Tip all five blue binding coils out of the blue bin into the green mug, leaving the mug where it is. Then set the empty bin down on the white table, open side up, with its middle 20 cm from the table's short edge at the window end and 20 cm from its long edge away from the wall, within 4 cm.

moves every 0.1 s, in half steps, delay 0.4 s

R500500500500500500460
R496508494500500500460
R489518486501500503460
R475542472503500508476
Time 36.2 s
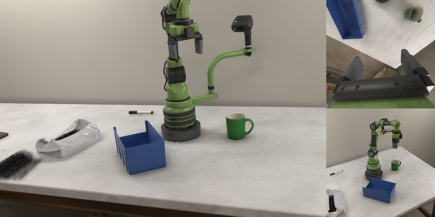C518 R514572608500600500591500541094

R460568456506500511500
R447594446505500513500
R438610442505500513500
R434620447504502511500
R433626453505502509500
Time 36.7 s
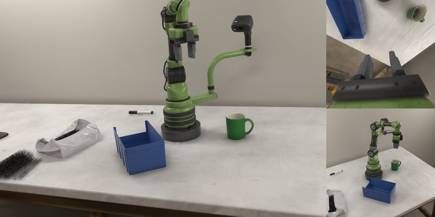C518 R511577604497600501591502542042

R433628464504504506500
R435630474503504503500
R437632485500506500500
R439632495499508497500
R443632505499512497500
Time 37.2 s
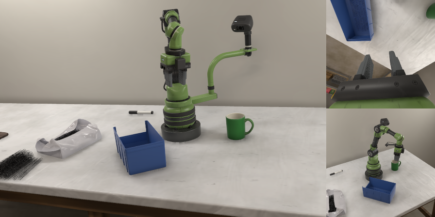C518 R498600594490599506591506541042

R447630516498514495500
R452620525498514495500
R458608530496514494500
R469586530497512497500
R479562523497510497500
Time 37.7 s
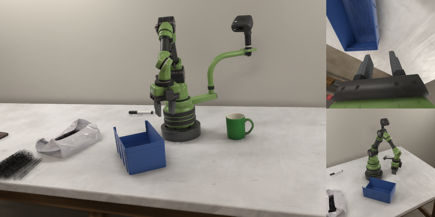C518 R487626593492599507593505536042

R488538517
R494518508498504499500
hold
R499502502
hold
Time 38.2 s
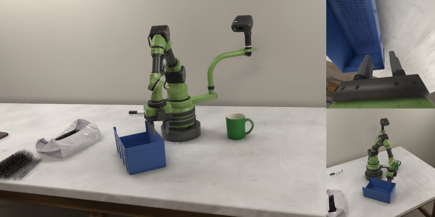C518 R481643598496600505596502528042

hold
R500504500
R500526500
R500552500
R502566501
R502566501
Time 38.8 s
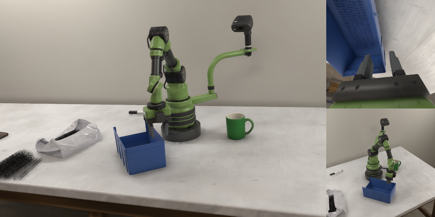C518 R480644599496600505596503527042

R503554499
R503540499
R501524498
hold
R500504500
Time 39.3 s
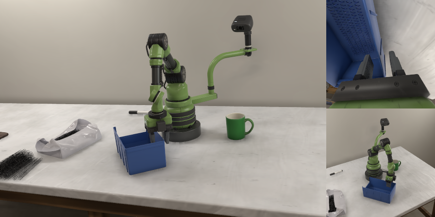C518 R481654599496600505596503527042

R500500500500500500460
R500500500500498500460
R500500500500498500460
R500500500500500500479
hold
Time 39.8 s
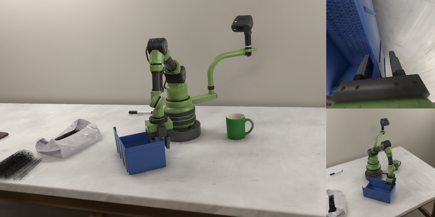C518 R481657599496600505596503528042

hold
hold
hold
R500490500
R502476496
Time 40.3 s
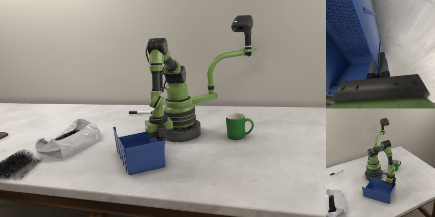C518 R481657599496600505596503528003

R509450491501500498500
R518428484502502495500
R544414476505506485500
R568410469507514475500
R594416461508522466500
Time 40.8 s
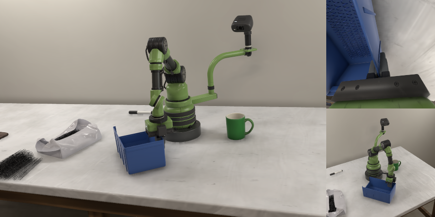C518 R481655598497600505596502527003

R609422452507532464500
R615432442507542470500
R617438438508548477500
R620448446515550485500
R627456460523550488500
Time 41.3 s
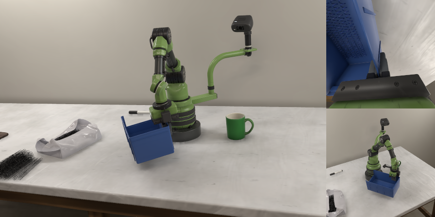C518 R494639592513599508597485517003

R634464483534546487500
R641470503540544485500
R647472519544540480500
R651474525545538478500
R654476528545538476500
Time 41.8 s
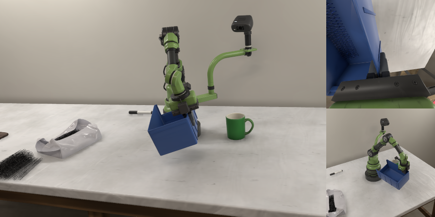C518 R517628582529595511595473483003

R656478532544536476500
R657480536542536475500
R653482539540536474500
R650482542539534471500
R645484544537532470500
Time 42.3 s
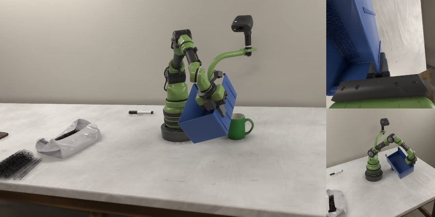C518 R546623586547584527582469451003

R637484547536530468500
R629484550536530468500
R619486552534528467500
R609486555532526466500
R599490559531522464500
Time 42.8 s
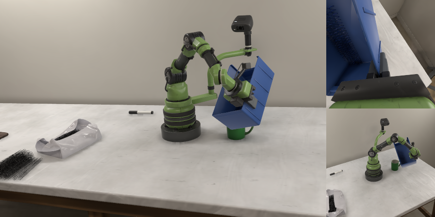C518 R575620594569566531562470428003

R591492566531518464500
R579496579530512463500
R568500589529506465500
R553504589524500469500
R541510581521496477500
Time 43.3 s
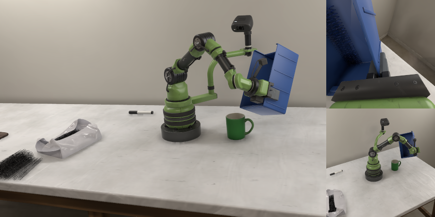C518 R597617604587541529541473413003

R529512563514496482500
R519514546
R510508526507498494500
hold
hold
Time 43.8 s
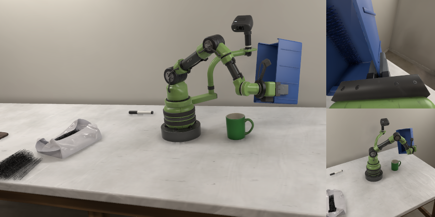C518 R608618620593518532536479409003

hold
hold
R490488498506500485500
R481478494513500471500
R470470489517500457500
R462472483517500451500
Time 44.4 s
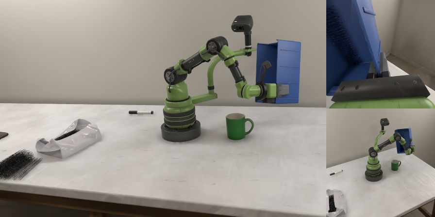C518 R609619623593516533536480409003

R441472465514502447500
R425472456511502446500
R438468482500506450500
R461464520488508458500
R466466553474512469500
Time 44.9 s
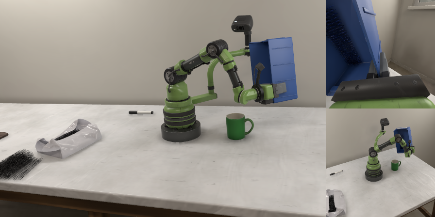C518 R605615622594493534532478408003

R454470559467512477500
R437464538474510484500
R427452512485504489500
R423440490
R425438482500500496500
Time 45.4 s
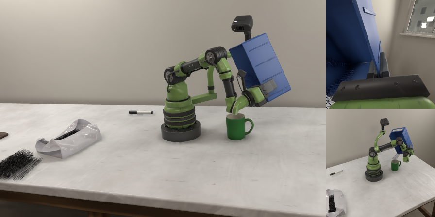C518 R594609622589467532520464409003

R446454485502500496500
R468472493
hold
hold
hold
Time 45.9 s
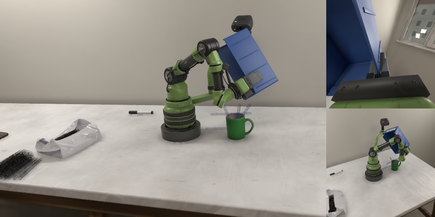C518 R580600624588465533515455412003

hold
hold
hold
hold
hold
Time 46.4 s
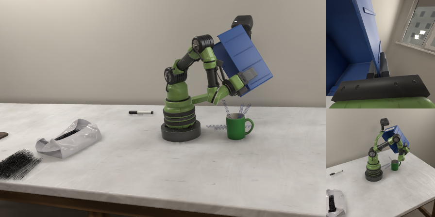C518 R578597623587464533514454412003

hold
hold
hold
hold
hold
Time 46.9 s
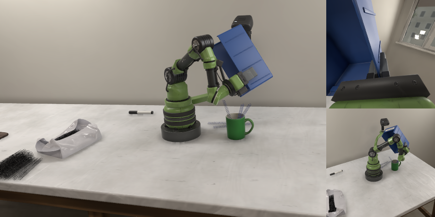C518 R578597623587464533514454412003

hold
hold
hold
hold
hold
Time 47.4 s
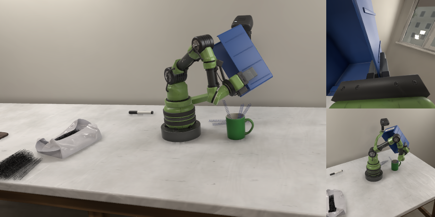C518 R578597623587464533514454412003

hold
hold
hold
hold
hold
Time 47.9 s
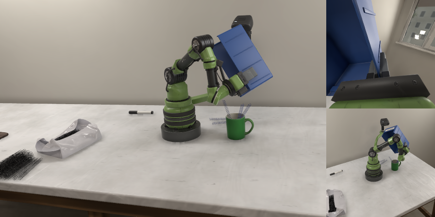C518 R578597623587464533514454412003

hold
hold
hold
hold
hold
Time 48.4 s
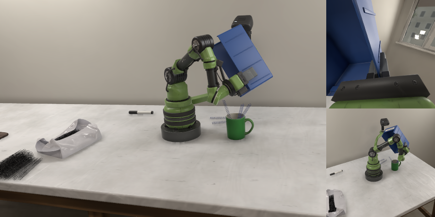C518 R578597623587464533514454412003

hold
hold
R500488500502500501500
R500476500502500505500
R504454500500500511500
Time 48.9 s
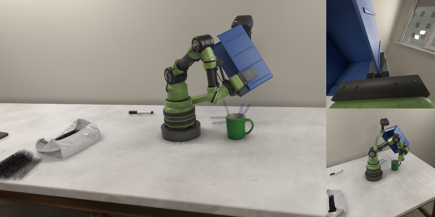C518 R578597623587464533514454412003

R509440500499500517500
R508444486500500524500
R504462467505502533500
R491490437514506539500
R480514417519510546500
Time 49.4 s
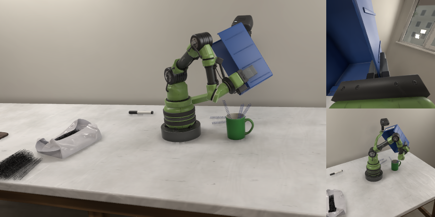C518 R578594623589468533516454412003

R472528405524512550500
R468536403525514553500
R467540407527514553500
R464544412526516555500
R465546417526516555500
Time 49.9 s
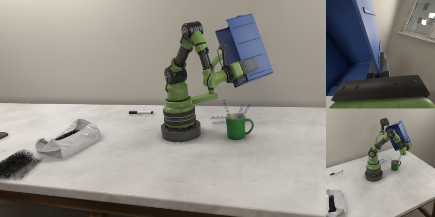C518 R577589614595489530524463410003

R465548421525518557500
R467552426525520557500
R469554432525522557500
R469558436525522557500
R469560441523524558500
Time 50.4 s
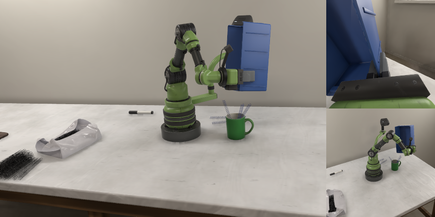C518 R571598597595520522524488404003

R471564446523526558500
R472568450521526557500
R474570454519528556500
R475574458517528556500
R478576462514530557500
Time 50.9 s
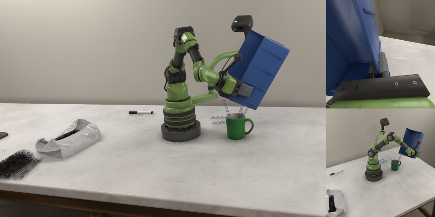C518 R564609584583554514510510401003

R478578466513530556500
R478582471511532555500
R478584475507532553500
R478590480505532553500
R479590482502530549500
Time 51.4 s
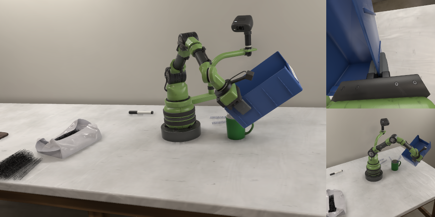C518 R559623575558581508484521403003

R480590487502528545500
R482588492500524539500
R484582497500520530500
R487572501499514522500
R491554500499510513500
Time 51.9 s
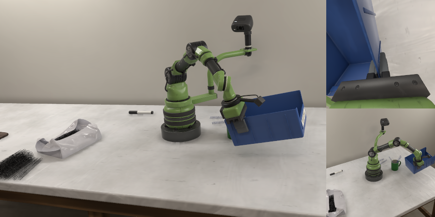C518 R555640570525597502457513411003

R496538500
R497522501
hold
hold
hold
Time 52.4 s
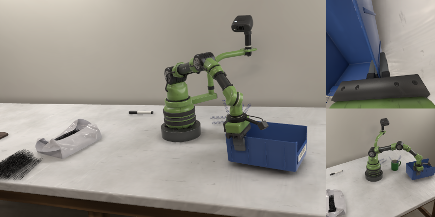C518 R552655570506600500445503416003

hold
R500502500500500500531
hold
hold
hold
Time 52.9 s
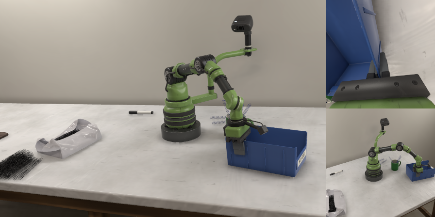C518 R552657570506600499445503417003

R500492500
R500480500
R500454500
R499424502
R507404514503494499500
R524404535510482498500
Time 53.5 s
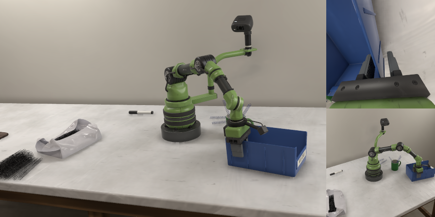C518 R552657570506600499445503417034

R544420563518468495500
R562444587524454491500
R574462605527446488500
R579474613529440484500
R582482617528438482500
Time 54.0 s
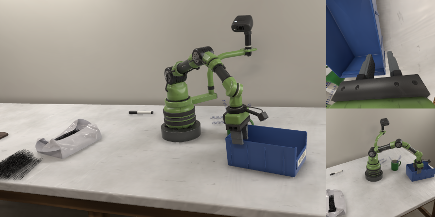C518 R554642572507600502449505414034

R581486619529436480500
R580488621527436479500
R578490622527436479500
R573492622525436478500
R569496622526436476500
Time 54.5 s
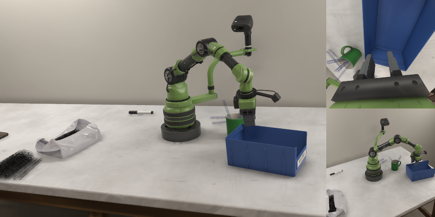C518 R568635592511597522484523404034

R563500624524436476500
R560504627524436476500
R554508626524436476500
R546510628525436474500
R540514627525436474500
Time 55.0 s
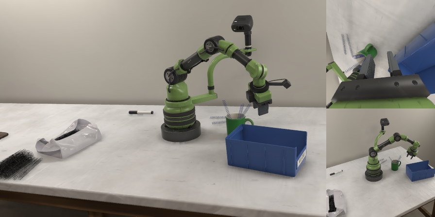C518 R583633615510590542529538412034

R533518628523436473500
R525522627523436473500
R519526626525436474500
R509532624524436476500
R501538623524436476500
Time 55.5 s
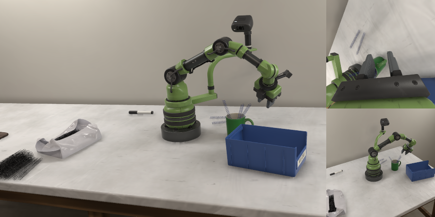C518 R593635640503581559568541440034

R489542620524436476500
R480546614524436476500
R469550609526436476500
R461554603525436478500
R454556595527436479500
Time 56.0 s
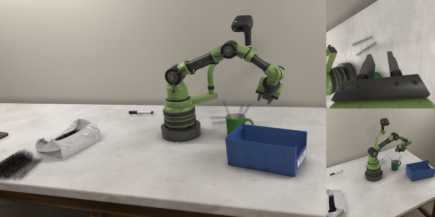C518 R595640664488572568592534481034

R444558587526436481500
R441556575525440483500
R438552562524444484500
R442546547521452487500
R450538535519460491500
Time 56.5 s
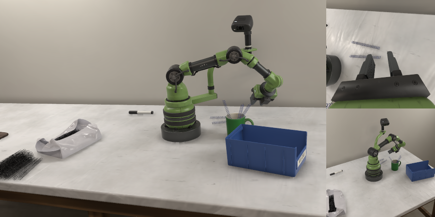C518 R589650684468564570595518527034

R461530524514470493500
R471520516511480496500
R481514509505488498500
R489506504503494499500
hold
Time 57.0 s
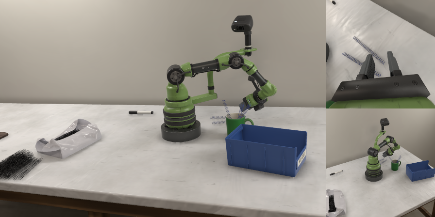C518 R578659695450557565581503559034

R500500500
hold
hold
hold
R503512499
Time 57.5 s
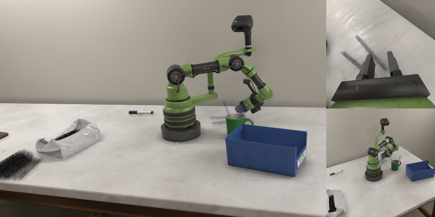C518 R575661697446556563576500565034

R504522500500498500500
R505528498
R505526498
R503522499500498500500
R503516499
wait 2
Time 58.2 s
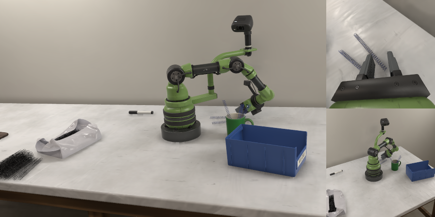C518 R576664697446556563575500566034

R500502500
R500502500500500500497
hold
R500500500500500500497
hold
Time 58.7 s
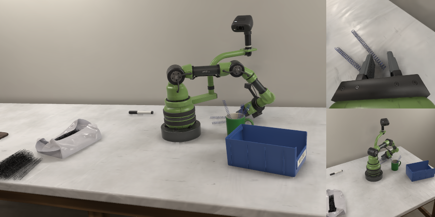C518 R576667696445556562575500566034

R500500500500500500497
R500500500
R500500500500500500497
hold
R500500500500500500497
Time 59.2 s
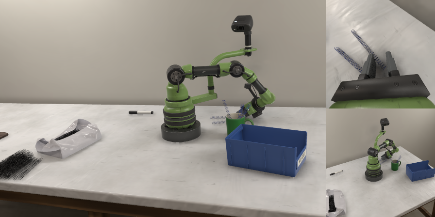C518 R576667696445556562575500566025

hold
R500500500500500500497
hold
R500500500500500500497
hold
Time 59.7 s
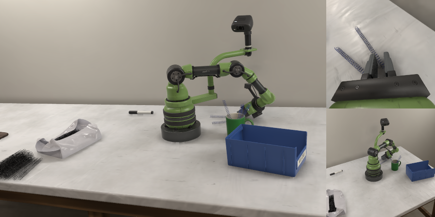C518 R576667696445556562575500566019

R500500500500500500497
hold
R500500500500500500497
hold
R500498500
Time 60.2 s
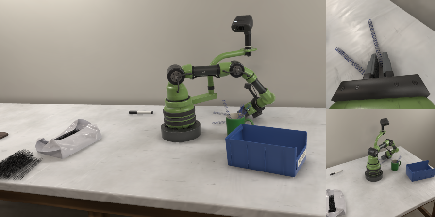C518 R576667696445556562575500566012

R503492497
R506486492
R512474483
R517466477
R521458472
R520458474
R515468480
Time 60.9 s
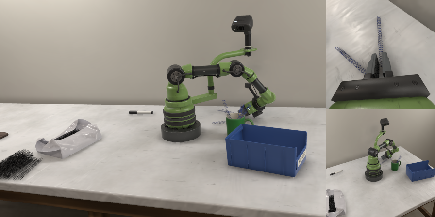C518 R577665695445556562575500566012

R509482489
hold
hold
hold
R501496492495502502500
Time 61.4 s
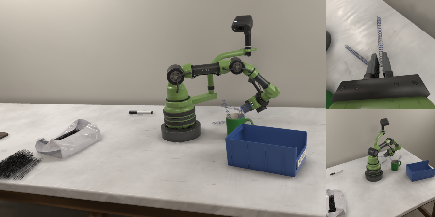C518 R580658691445556562575500566012

R504490482489506506500
R507478464478512510500
R510464448468518514500
R513448436455524517500
R513436431448528519500
R509424434444532517500
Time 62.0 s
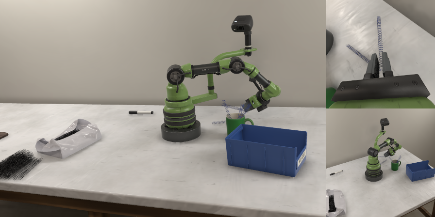C518 R581657689445558561577505564012

R505418439444532517500
R503412444443534514500
R498408449444534513500
R495406456445534511500
R490406463446534509500
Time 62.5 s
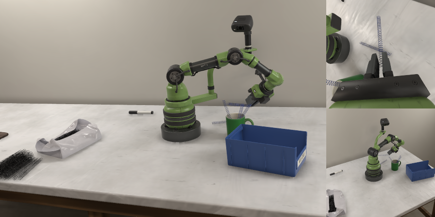C518 R583645676449570550585532543012

R484406467445536506500
R481408470446538504500
R475412472446540503500
R473418473446542503500
R468424473447542501500
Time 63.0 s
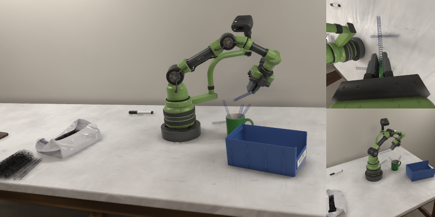C518 R582627667453582533588548507012

R467430470445544500500
R465440469445544500500
R466450468445544500500
R466460463447544501500
R468470458447546501500
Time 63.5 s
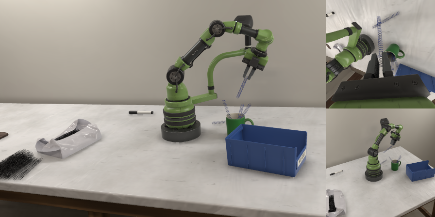C518 R577611662458590514583544466012

R470482454448544503500
R473492451448544503500
R478500451455538504500
R483506455461532505500
R487508466470522504500
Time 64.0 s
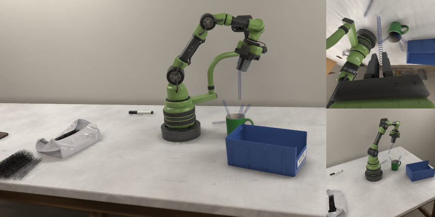C518 R570603655459591493567525430012

R491508476479514504500
R495504487488508503500
hold
hold
hold
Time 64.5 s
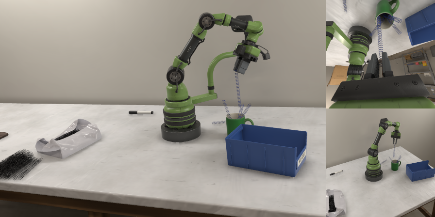C518 R567603647454586480550506414012

hold
R499516497
R495532496
R495556496
R497572497
R500586500
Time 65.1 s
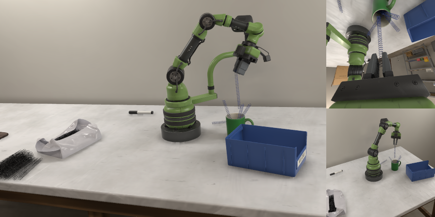C518 R566604646452585478548505413012

R502590501
R503582503
R503568503
R503550503
R503536503501500498522
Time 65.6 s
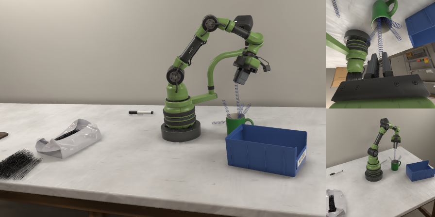C518 R566618645452585478548505413012

hold
R500510500
R500504500
R500498500
R504484502
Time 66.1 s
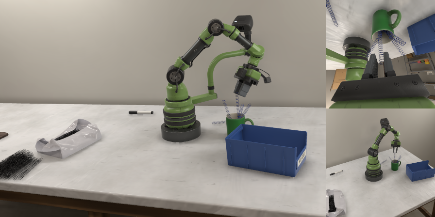C518 R566628646452585478548505413034

R509466504
R515440506502498501500
R520424513506494501500
R524438519519482502500
R527466527533468504500
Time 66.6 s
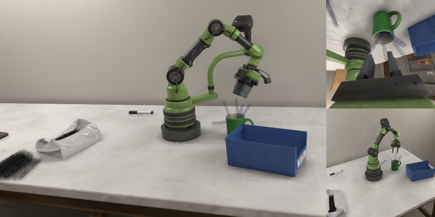C518 R567626646453585478548505413034

R528496532543456506500
R529512534550452507500
R529520533552450506500
R529526533553450504500
R528532530553450504500
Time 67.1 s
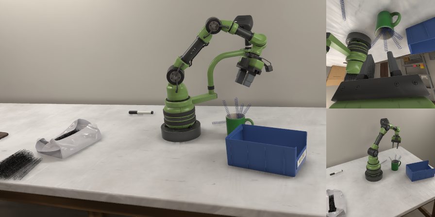C518 R571617650454587484559517421034

R528538532554450502500
R526542531554452502500
R526546531554452502500
R523550532555452500500
R520552533555452500500
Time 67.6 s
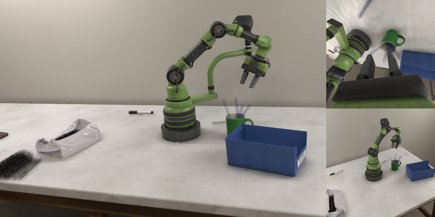C518 R577622656454589500580541456034

R516556533555452498500
R513558534555452498500
R510562537556452496500
R505564539556454496500
R501566542554454496500
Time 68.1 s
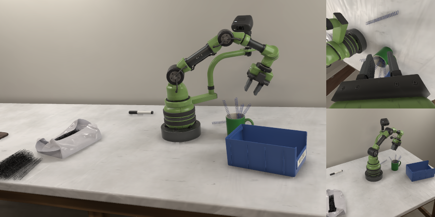C518 R581631662451585516587550501034

R496566544554454496500
R490566548555452494500
R485566550555452494500
R479566552555454494500
R476564555554456496500
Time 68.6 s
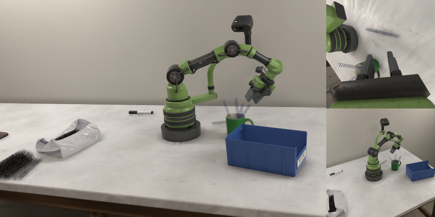C518 R582644670445578530580540545034

R473558551550460496500
R474550545544464495500
R478536536532472497500
R482526525523480497500
hold
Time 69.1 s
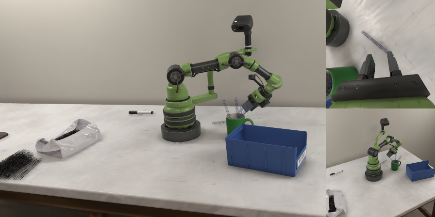C518 R579657680436567539562514577034

hold
hold
hold
hold
R500510500
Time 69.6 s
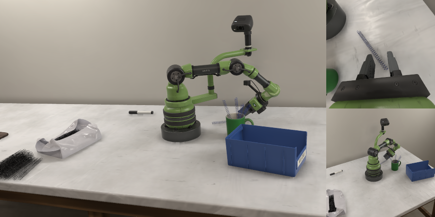C518 R575662685432562540551500586034

R500522500
R500528500
R500528500
R500522500
R500516500
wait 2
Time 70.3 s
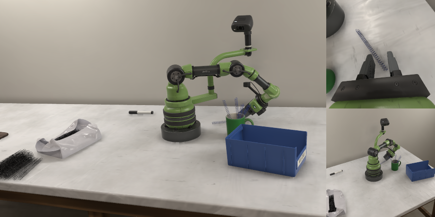C518 R575665685432562540551500586034

hold
R502500501500500500497
hold
R500500500500500500497
hold
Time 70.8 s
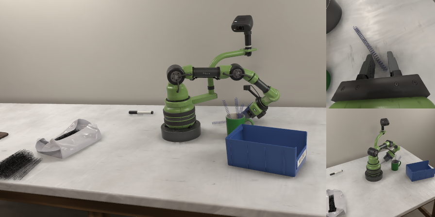C518 R575667685432562540551500586034

R500500500500500500497
hold
R500500500500500500497
hold
R500500500500500500497
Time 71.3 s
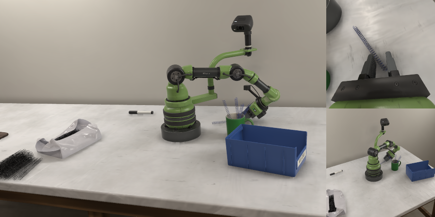C518 R575667685432562540551500586025

hold
R500500500500500500497
hold
R500500500500500500497
R500500500
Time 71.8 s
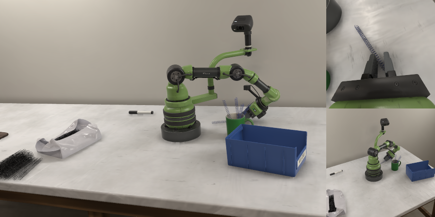C518 R575667685432562540551500586019

R500500500500500500497
hold
hold
hold
hold
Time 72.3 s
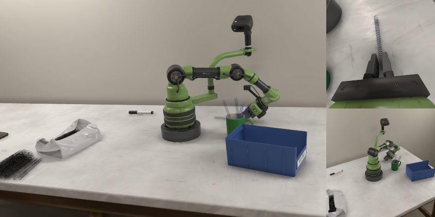C518 R575667685432562540551500586012

hold
R504488495
R509474489497502501500
R517454477491510505500
R521438468482520507500
R519428458470534513500
R515422452461544518500
R509422449457552523500
R504422447456556526500
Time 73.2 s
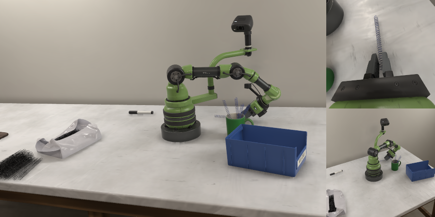C518 R577663683432562540553502585012

R497422446457556529500
R491422446457556529500
R487422446458556530500
R480424445458558530500
R474424445460558531500
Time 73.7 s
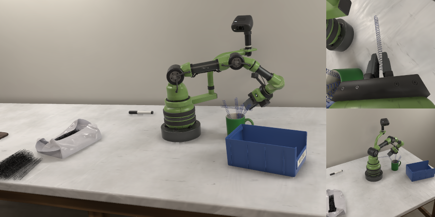C518 R579648674438564544574530561012

R468426444459558532500
R462426446461558533500
R455428449461556535500
R449430451462556536500
R444434453463556538500
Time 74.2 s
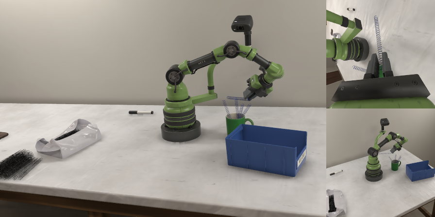C518 R576633663443565550580557517012

R438438457463556538500
R434440460463556538500
R430444465465556539500
R427448468464556541500
R424452473465556544500
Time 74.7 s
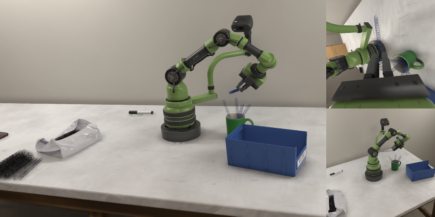C518 R567619653448566554563573472012

R424456475465554544500
R426462480465554544500
R429468482465554546500
R437474485465554546500
R446480485466554546500
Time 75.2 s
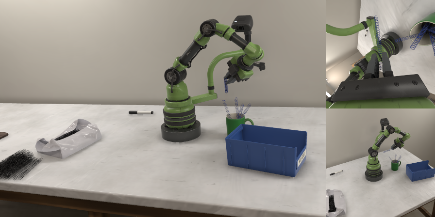C518 R553609647452566558524573437012

R459486484465554544500
R473494482465554544500
R494500480464554541500
R511504474465556539500
R533508471465558535500
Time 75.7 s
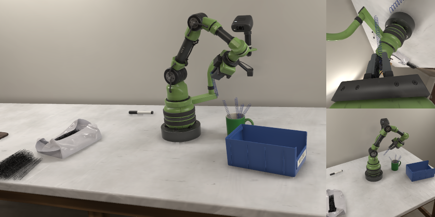C518 R540603643454565560477557421012

R550512465465558530500
R564514465467558525500
R573514464470556519500
R570512470475548513500
R564508474479540508500
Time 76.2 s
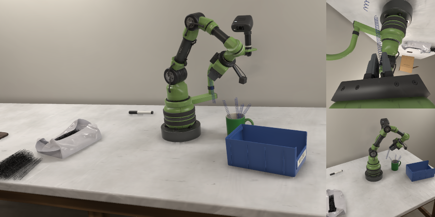C518 R541603639459568561436527428012

R549506482485530504500
R535504489490520502500
R520502494
hold
R505500498500502500500
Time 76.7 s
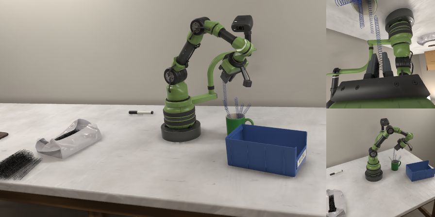C518 R554605633471575560413506450012

hold
R500500500
hold
R500502500500500500494
R500514500500500500494
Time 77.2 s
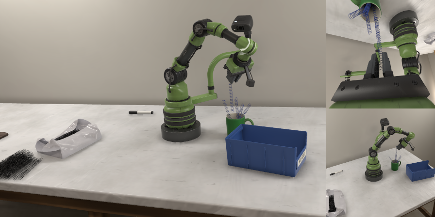C518 R557606631474576559410504456012

R499530502500500500494
R499550502
R501568503
R500578504
R500580504
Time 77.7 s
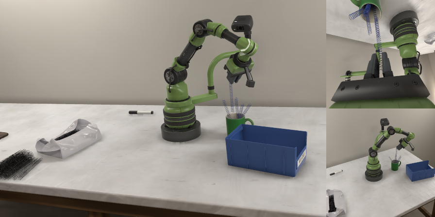C518 R557607631474576560410504456011

R499568502
R499554502
R500538500
R500526500498500499523
hold
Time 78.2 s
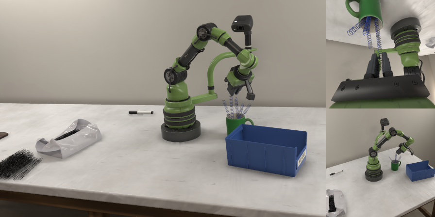C518 R557621632474576560410504456011

hold
hold
hold
hold
R500488496
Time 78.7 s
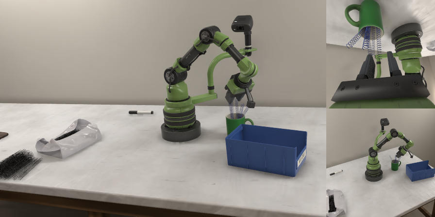C518 R557626632475576559410504456034

R498474490
R501466474493494495500
R504468460487488490508
R515490441476478481500
R525514428466472474500
R535536421459466469500
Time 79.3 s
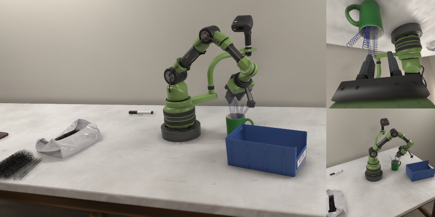C518 R557624631475577559410504456034

R541546417457464468500
R546552420457464468500
R551556420457466468500
R554558423457468468500
R556558427459468469500
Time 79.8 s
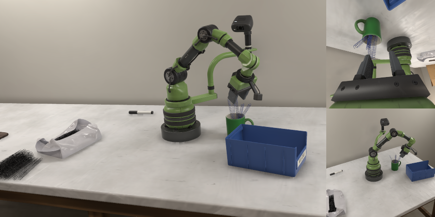C518 R561625619479589540419507441042

R555556435463472470500
R549550443467474475500
R539540456474482480500
R529528469480486485500
hold
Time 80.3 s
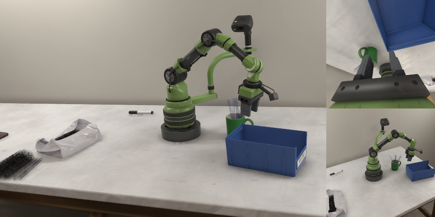C518 R570635604492599510436503423042

R508508492
R503504497
hold
hold
hold
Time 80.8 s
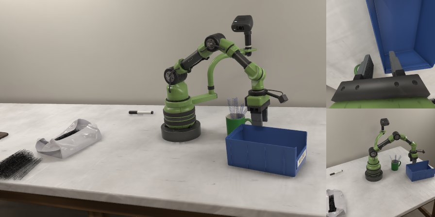C518 R577642597503600495445498417042

R501530498
R501558498
R503574499
R503572499500502500500
R503558499
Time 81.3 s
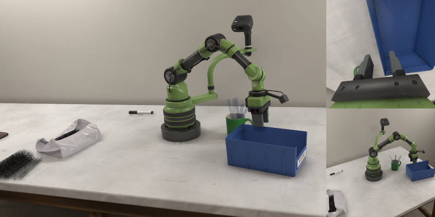C518 R577643597504600495445498417042

R503544499
R500526500
R500514500
hold
R500502500500500500460
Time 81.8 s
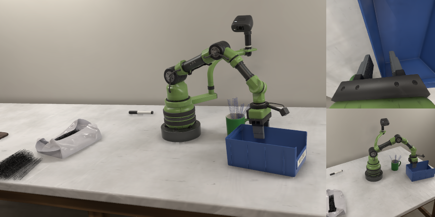C518 R577656596503600495444498417042

R500500500500500500460
R500500500500500500460
hold
hold
hold
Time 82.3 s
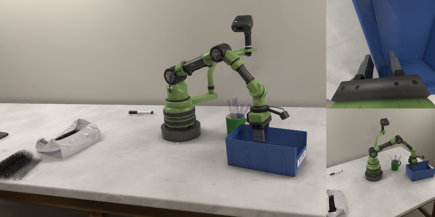C518 R577657596504600495444497417019

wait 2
R500490500
R499480497
R497462481
R495450463
R489450441
R486460428
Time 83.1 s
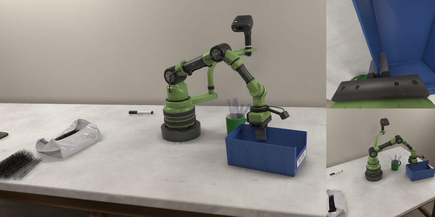C518 R577657596504600495444498417003

R484476423
R484490423
R485502426
R487510431
R489518441
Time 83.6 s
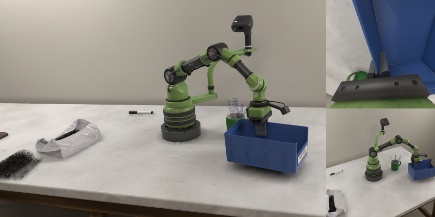C518 R575649586504600496444499417003

R491524450
R494530464
R496534474
R498532486
R500524491
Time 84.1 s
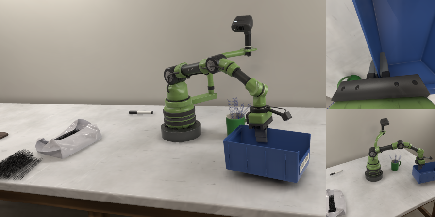C518 R572651574504600496444498417003

R500514496
hold
hold
hold
R500500500500500500539
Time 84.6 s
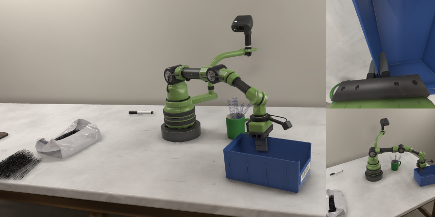C518 R572657571504600495444498417003

hold
hold
hold
R500498500
R500482500
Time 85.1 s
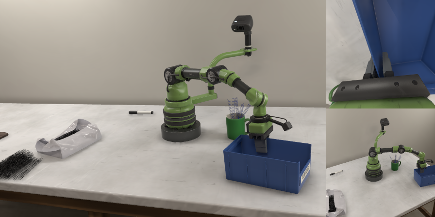C518 R572657570504600495444498417035

R500460500
R500436500
R498420504
R490404522
R481394542
R474398559
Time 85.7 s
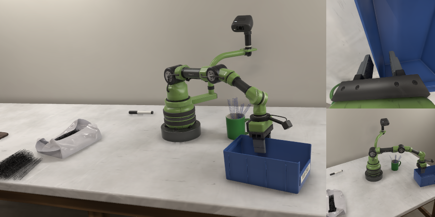C518 R572654570504600495444498417042

R470416563
R474444554
R482470536
hold
hold
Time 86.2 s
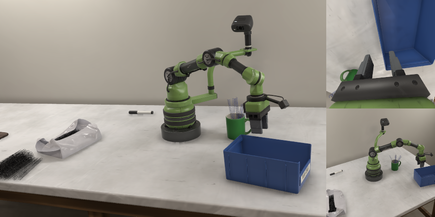C518 R569635576504600494444498417042

hold
hold
hold
hold
hold
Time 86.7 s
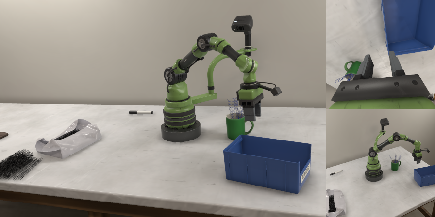C518 R567630582504600495444498417042

hold
hold
hold
hold
hold
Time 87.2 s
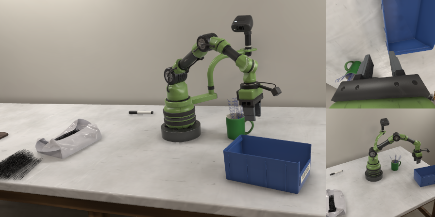C518 R567630582504600495444498417042

hold
hold
hold
hold
hold
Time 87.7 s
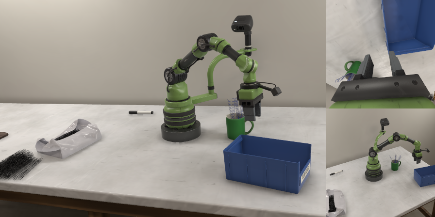C518 R567630582504600495444498417042

done
